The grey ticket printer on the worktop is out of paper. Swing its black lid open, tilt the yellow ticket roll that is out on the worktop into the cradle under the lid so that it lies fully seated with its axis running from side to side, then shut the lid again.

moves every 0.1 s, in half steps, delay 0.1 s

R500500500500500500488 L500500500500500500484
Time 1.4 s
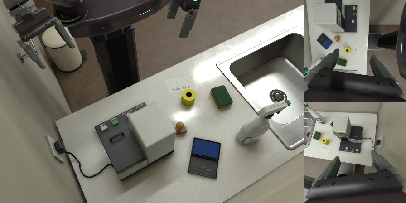C561 R428644371540583461431499428094e425553442 L516651406478596480466511593094e508553468

R507512498501506494500 L495500486497496497500
R517532492505516487484 L488502466493492494470
R524548486509524480500 L478506441489486493500
R530558481511530474485 L469510420484480490471
R530562479512532470500 L462516406480476491500
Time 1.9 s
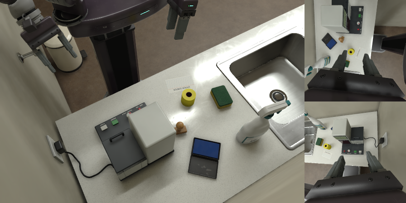C561 R431651369544580460423510437053e422553436 L513652398484595474460518590035e508553465

R530562481512534470484 L457518402475474494479
R529560483512534470500 L457522402471474499500
R527558482512536468489 L458524407470474503500
R528556480513536466500 L459530411472476505500
R528556480515536467500 L459532411471478509500
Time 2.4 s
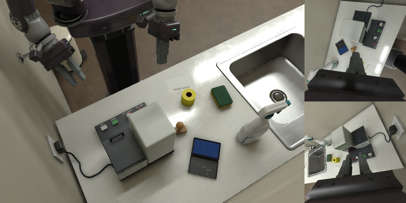C561 R439667363552572454415540465024e415560414 L503659372496588452442537572000e505557450

R526554480515536467500 L460536413470480511500
R526552480515536467500 L461540418468482512500
R524550479514536469500 L463544425469484517500
R523546481514534469497 L468548432470486519500
R523544481516532471497 L475550438472488522500
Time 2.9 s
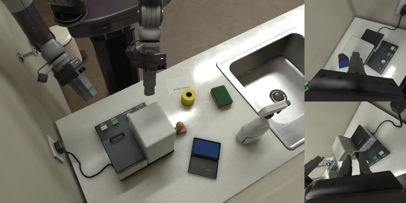C561 R445681357556562446425566498024e413576394 L493670350497573431426545551000e500570433

R522544479516532471500 L479550445474490522500
R524544477518532471500 L485542461479494517500
R526546480520534470500 L491528477484496513500
R525550475524534471500 L497516489490498508500
R526552472526534472500
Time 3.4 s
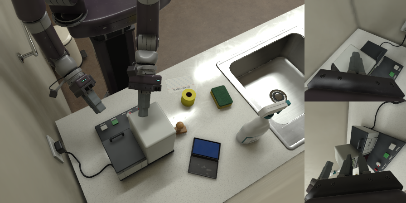C561 R451694350556556439450581529021e418592393 L488681339493559419417541537000e497586420

R523544475522530477500
R517534482517524482500 L502500500
R511520490511514488500
R505506497
hold
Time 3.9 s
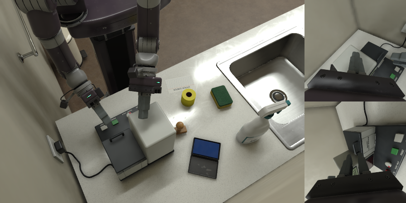C561 R456704344554557437472582550021e424603389 L488682338492558419417541537000e497587418

hold
hold
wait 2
R503496505 L503496505
Re504498517 Le504516532
Re502500517
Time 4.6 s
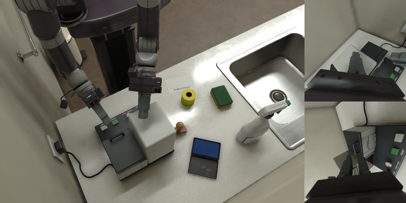C561 R456703344553557437472582550021e424603389 L488682338492558419417541537000e497587419

hold
hold
R510510486 L498514501
R520524470500502500500 L496532501
R524528463 L496538501
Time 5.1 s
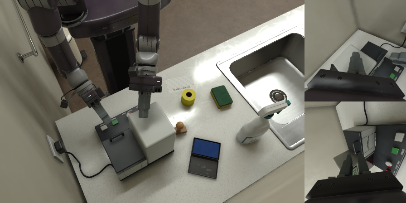C561 R457704343553557437472582550021e425604390 L488682339492558419417541537000e498590422

R524526463500502502500 L498534501
R522522471 L499528504
R520518478 L499524506
R517516482 L499534504502500500500
R513516483500500500495 L499540504
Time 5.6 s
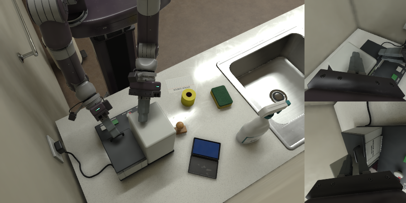C561 R463711334552557437472582550021e430611385 L488688338492555417417542536000e497596419

R507512487 L499542504
R502508492
R500506494502500500500
R500504494
hold
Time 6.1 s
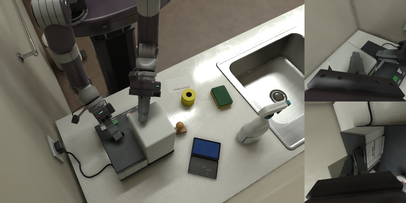C561 R464713333553557436472582550016e431614384 L488688338492553416416542534000e497597419

R500504494502500500484
hold
hold
R500504494500500500500
hold
hold
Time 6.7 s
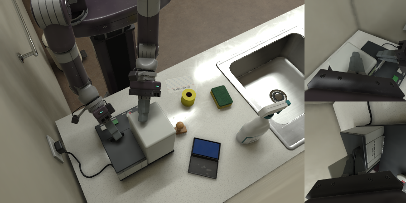C561 R464712333553557436473582550007e431614384 L488688338492553415416542534000e497597419

R500492492507500506500
R503478486512500509500
R507464481515502512500
R508456475516504517500
R510454468517508523500
R514454460518512527500
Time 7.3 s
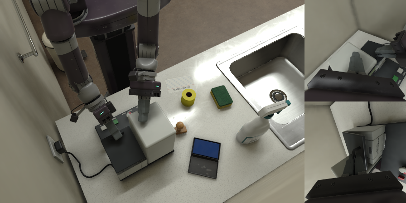C561 R465706331546568443467573560007e433603386 L488688338492553416416542534000e497597419

R518458455517514531500
R521460452517514531500
R522466448517512531500e537484493
R523472444518510534500e545486470 Le500522500
R524478440516510533500
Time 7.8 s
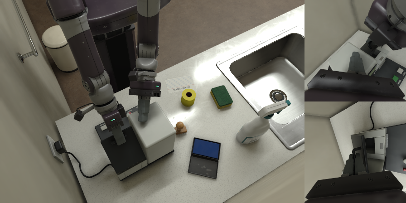C561 R470694322520586452459551575008e441592388 L488688338492553415416542534000e497597418

R526484440516508533500
R526492439516506535500
R526498440516506533500
R523504444515504529500
R521506450514502524510
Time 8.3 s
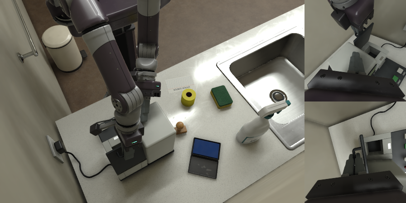C561 R477689309490594467454525585008e454599376 L488688338492553416416542534000e497598420

R516502461510500517506
R513492472506500510500
R513474489503500505500
R513462499
R512460503
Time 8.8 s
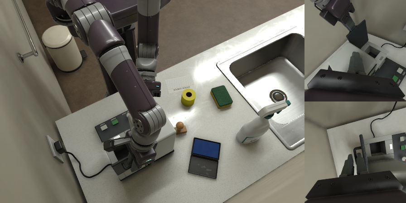C561 R481687301477595477452510587014e461613369 L488688338492553416416542534000e497597420

R508468502
R504480499
hold
hold
hold
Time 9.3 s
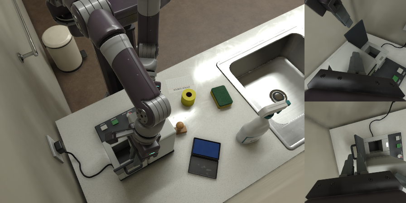C561 R483680303477594476452510587014e461608371 L488688338492553416416542534000e497598420

hold
R500504494
R498506491
R499508487
R499506487
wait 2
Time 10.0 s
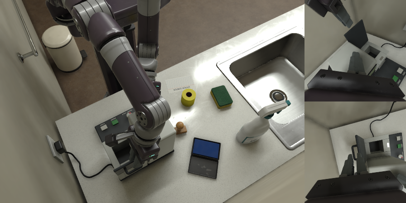C561 R483680302477594476452510587014e462609371 L488688338492553416416542535000e497598420

R499502498 L499540504
R502500507498494500500 L499520504
R507496520498486500500 L502494507
R512490540496476499500 L514464516506496500500
R515482562494466499503 L531436531498488501500
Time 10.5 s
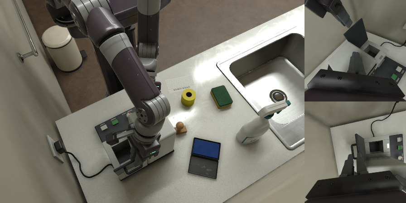C561 R484681304479594474446511584014e461605373 L488688338492557418416541536000e497596421

R519476579492460498500 L552434555494482500500
R521476586492456500505 L573448570492478500511
R523480580494452500500 L585464571492476498500
R522486574496450501510 L587476570494476499529
R522490568498452501500 L588480568496478499500
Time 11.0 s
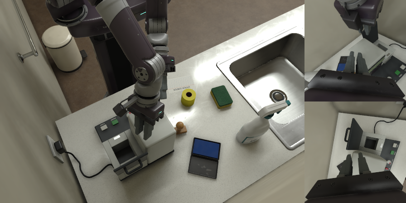C561 R489676324492592461418517555032e458587389 L505674353507552415411543519026e502583433

R522492568498452501509 L589482572498478500523
R522492568496450501500 L588482574500478498500
R520494567496450499509 L588482576500478498520
R521496565496452499500 L588480576502476500500
R520502561498452500510 L588482574506476501500
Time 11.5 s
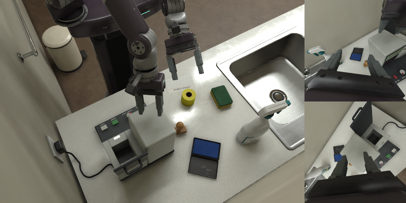C561 R495674341510590458402517514050e453578401 L528669371522551417410543502079e509576445

R521506557498452500500 L582482568508476502500
R521510555496450499509 L573482560508478502500
R519512554497450497500 L556484547508482502500
R519516554497452497508 L537488532506488501500
R520522552495452495500 L518494517504492501500
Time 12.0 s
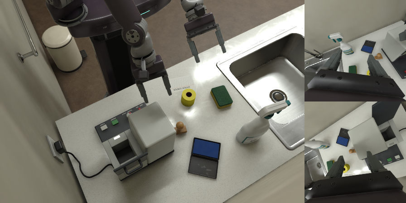C561 R501676356529588463406518469077e451574407 L546665386535556425409541489079e514570456

R520528552496452493505
R520532551496452493500 L500498502
R518536550494452490500 L498500501500500498500
R519542548493452488500
R521550547491452487500
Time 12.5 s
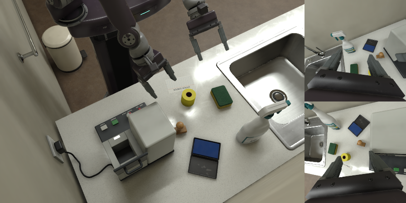C561 R506685369548584475430520432082e450578408 L548665387536557427410541487079e514569458

R522558545489454485500e512556485
R520564544488456482500 L500498502
R521574540486458482500
R523580539483458479500
R521588538481462479500
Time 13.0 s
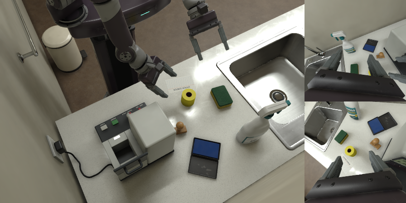C561 R513702381566574489466517408082e453593405 L548664388537557427410541487079e513570459

R518590534481466479500
R516586527481472479500
R513578522482478481500
R508560517485486486500
R503540511488492489500
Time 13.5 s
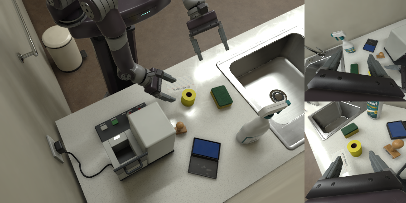C561 R518723388580560497494504400082e459620401 L548665387537557427410541487079e513570458

R501520504e511526490
R498506501
R498500500500500500500
hold
hold
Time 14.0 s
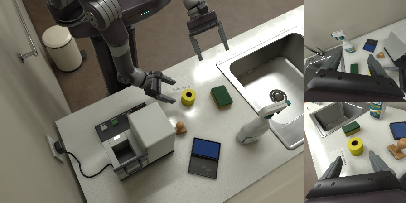C561 R519727389582557497496500400082e460627400 L548665387537557427410541487079e513569458

L498498501
hold
R499498504
R499496506 L496498501
R499494506
L496498501
R497498503
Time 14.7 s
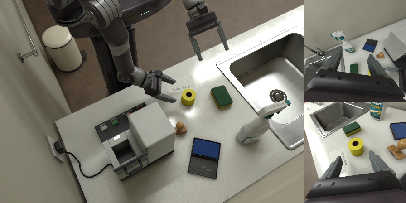C561 R519726390582557497496500400082e461627400 L547665387537557427410541487079e513569458

L498498501
hold
R506504500
R522518495
R536530495500500500497
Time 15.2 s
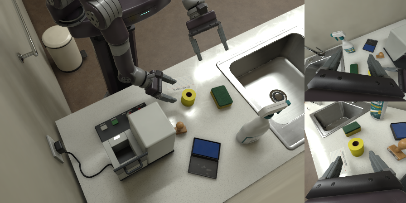C561 R520727389582557497496500400082e461627400 L547664387537557427410541487079e513569458

R541534494
R539532493
R534526496
R529522499498500500496
R523518500
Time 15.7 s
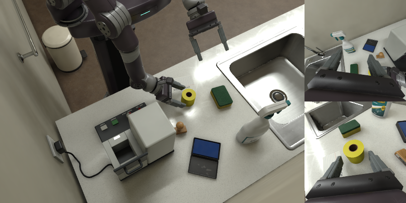C561 R530736388582557497496501400074e466636401 L547665387537557427410541487079e513569458

R516512502
hold
R500500502
hold
R498498501500500500496
hold
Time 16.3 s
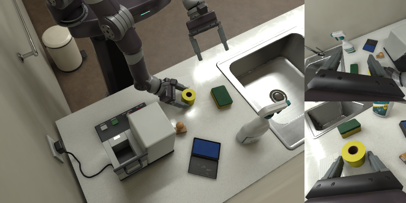C561 R534738388582557497496500400075e468640401 L547665387537557427410541487079e513569458

R498498501500500500496
hold
R498498501500500500496
hold
R500498502500500500496
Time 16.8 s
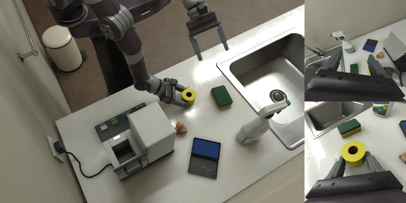C561 R533738388582557497496500400062e468640401 L547665387537557427410541487079e513569458

hold
R498498501500500500496
hold
hold
hold
R498474500
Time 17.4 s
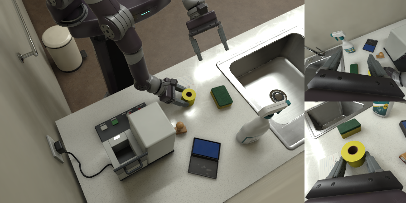C561 R533738388582557497496500400058e468640401 L547665387537557427410541487079e513569458

R492446500500496502500e487450503 Le500500502
R472424505503486505500
R448416511506474508500
R432416509507466512500
R426422506504464517500
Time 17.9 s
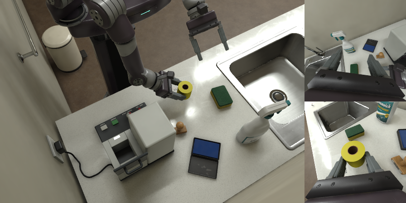C561 R526722389579561508509502400058e464625400 L547665387536557426410541487079e513569458

R423430503499464520500
R424434499494464523500
R423440495492466525500
R424444491487466528500
R425452485482466529500
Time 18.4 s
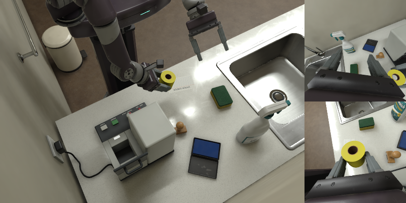C561 R506705389559576527538503407058e455601394 L547665387536557427410541487079e513569458

R426456481480466530500
R429462478480466530500
R432466474478464529500
R435472471476464529500
R438474470474464528500
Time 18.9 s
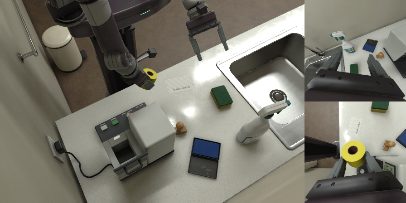C561 R487696384529592525564501423058e450584395 L547665387537557427410541487079e513569458

R442476467472462528500
R445480463471460526500
R448484462472458522500
R452486461472458520500
R457488460473456518500
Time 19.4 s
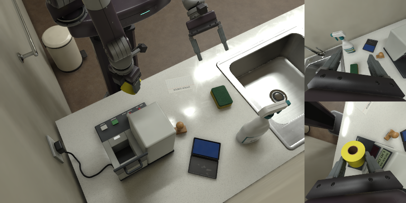C561 R473691375502600507586502450058e449576398 L547665387537557427410541487079e513569458

R461490459473454516500
R463492458476452514500
R468494457477452511500
R474496458478452507500
R475500459480450505500
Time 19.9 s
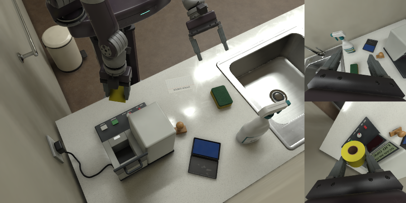C561 R463690364492598484599506489058e447574401 L547665387537557427410541487079e513569458

R482500458481448501500
R486500459484448498500
R488502460484448496500
R491504463486448497500
R495506464487448495500
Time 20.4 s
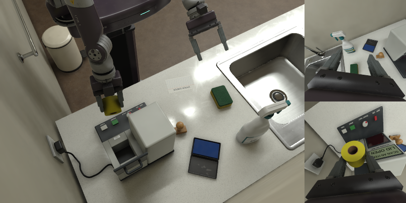C561 R459691352504595468594507533058e441576401 L547665387536557427410541487079e513569458

R497506464489448493500
R501508465492448492500
R503508466494448490500
R505508466495448488500
R506508468495448488500
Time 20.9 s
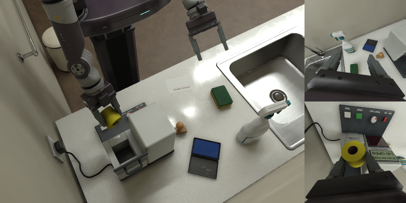C561 R460693343527591468568505573058e435580393 L547664387537557427410541487079e513569458

R509510471494448490500
R511510474496450491500
R510510476497450489500
R510510476497448489500
R512510476496448491500
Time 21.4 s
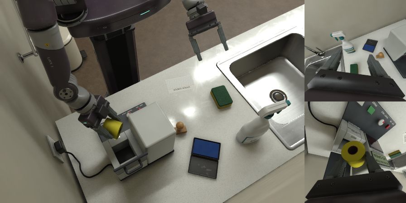C561 R462697335547587483528503596058e430586378 L547665387537557427410541487079e513569458

R514510477496448491500
R516512477496448493500
R516512477496448493500
R518512480493450494500
R518510480491450494500
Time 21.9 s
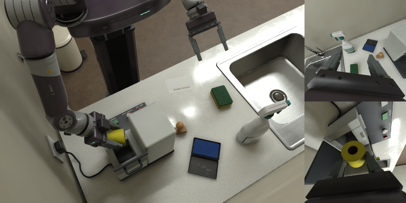C561 R466700328556583506480506598058e429597366 L547664387537557427410541487079e513569458

R515510481493454494500
R512508485495464495500
R508504492497480497500
hold
hold
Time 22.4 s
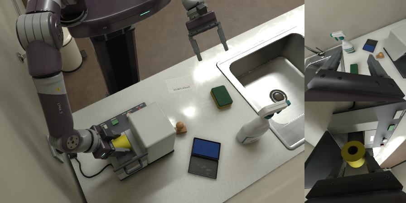C561 R470703323555581520451512586058e431608360 L547665387537557427410541487079e513569458

hold
hold
hold
hold
hold
hold
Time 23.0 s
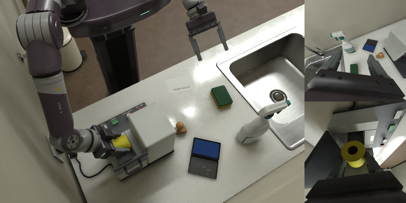C561 R470703323555581520451512586058e431608360 L547665387537557427410541487079e513569458

R503514505503498503500
R505532503507498504500
R506540501507500504500
R504536499505500503500
R502532500503500503500
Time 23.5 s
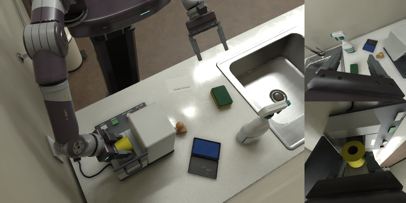C561 R471709323552582524450506587058e433614358 L547665387537557427410541487079e513569458

R499528504
R499524504502502500500
R499520504
R500512502500500502500
hold
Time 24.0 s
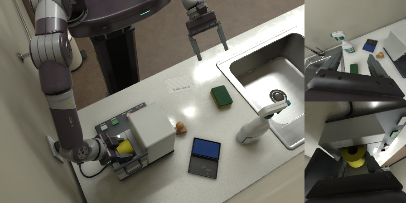C561 R471717323552582526451504587058e433622357 L547664387537557427410541487079e513569458

hold
hold
R500500500500500500510
hold
R499500506
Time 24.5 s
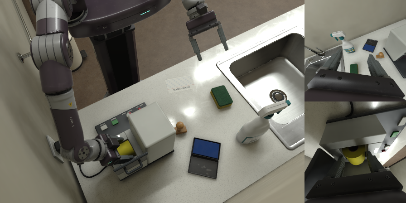C561 R471716323551582526450503587068e434622357 L547665387537557427410541487079e513569458

hold
R499496506
R499478504
R500452502496500499505
R500430500488502499500
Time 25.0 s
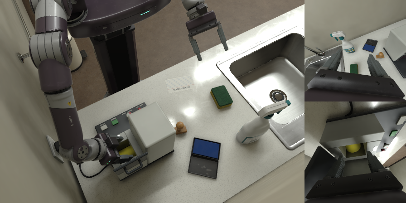C561 R471714323551582526450504587068e433621357 L547665387537557427410541487079e513569458

R499420498477504500506
R497420497471506501500
R496424493467506500507
R497430487466504495500
R501436482465504493500
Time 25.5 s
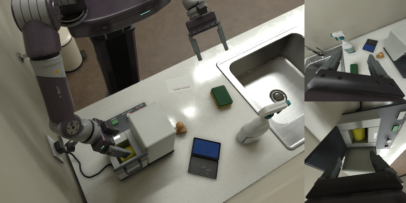C561 R470694322552585503455524586086e432598365 L547664387537557427410541487079e513569458

R503446474465504493500
R506456468467504494500
R511472457466504495500
R515484450468504498500
R515496456475504500500
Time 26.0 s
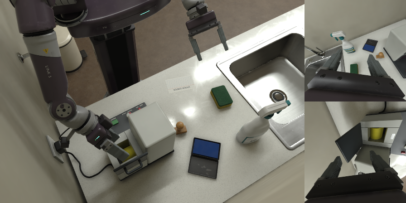C561 R471684313556579475459552575086e431588373 L547664387537557427410541487079e513569458

R512502468485502502500e508522500 Le500500498
R508504484491500502500
hold
R500496502
hold
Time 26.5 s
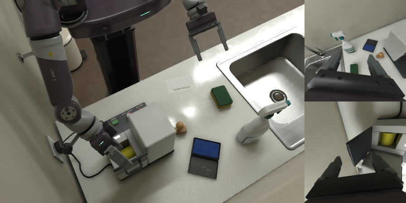C561 R474684307554577467459559570086e433592374 L547665387537557427410541487079e513569458

R501500502
R509516496
R518530488502502500495
R522538485
R522538485500502498496
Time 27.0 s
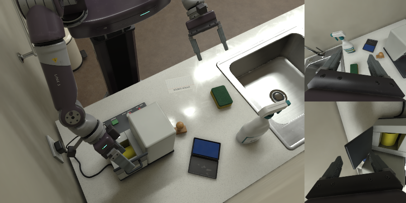C561 R476688305554577467460558571081e434595372 L547664387537557427410541487079e513569458

R519530488
R513518497498500500479
R497500518492500498500
R481490543489502495490
R468490562485502492500
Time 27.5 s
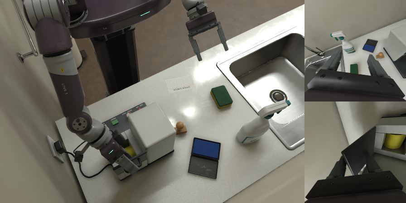C561 R479693304556575464462561569053e436600370 L547665387537557427410541487079e513569458

R461504571483500494492
R461518571483500494500
R464530567485500494500
R466536561485500494500
R469544558485500492500
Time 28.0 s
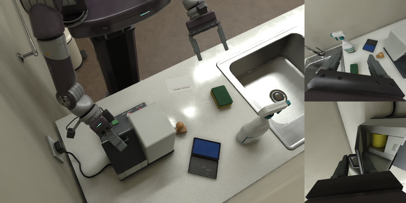C561 R469696321560564453468574559042e429600383 L547665387537557427410541487079e513569458

R473550551485502492500
R477550544485502494500e487548493
R481546534489500495500e491538479
R487538528493500496513e491532477
R487528526
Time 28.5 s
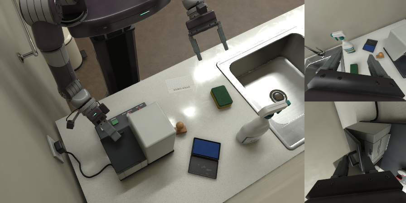C561 R463709332563555445472582550042e425611385 L547664387537557427410541487079e513569458

R489518526498500500534
R495528519
R501542511
R503546503
R503564503
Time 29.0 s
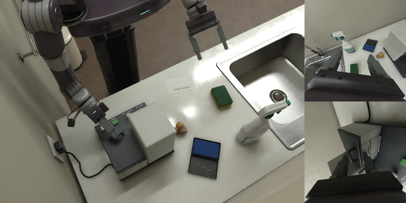C561 R461716337563554444473583549065e424617383 L547664388537557426410541487079e513569458

R504544491
R500538500
R498534508
R496530507
R496508509
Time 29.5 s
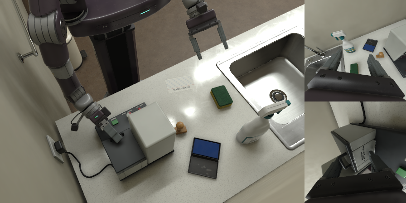C561 R462722335565550442475586545080e424626380 L547664389537557426410541487079e513569457

R495480511
R480452522e491436504 Le499500504
R462426534
R453424546500500500500
R456434544
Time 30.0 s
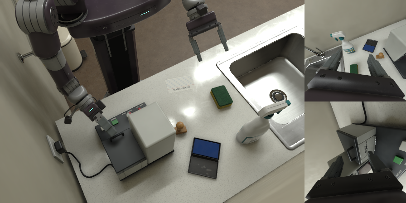C561 R457712340563554444473583549076e421615382 L547664387537557427410541487079e513569458

R465452532
R476468521
R487482511 L500500498
hold
hold
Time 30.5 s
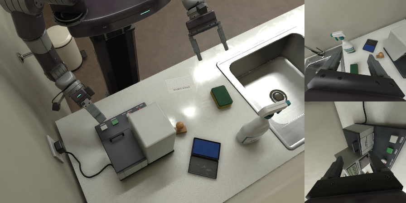C561 R450702346563554444473583549076e415604388 L547664387537557427410541487079e513569458

hold
hold
hold
hold
hold
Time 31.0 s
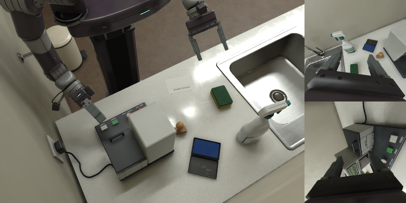C561 R450702346563554444473583549076e415604388 L547664387537557427410541487079e513569458

hold
hold
hold
hold
hold
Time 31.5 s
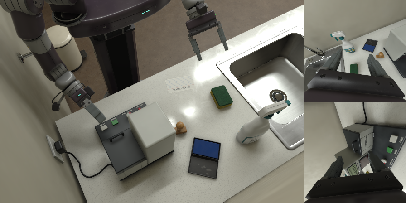C561 R450702346563554444473583549076e415604388 L547664387537557427410541487079e513569458

done
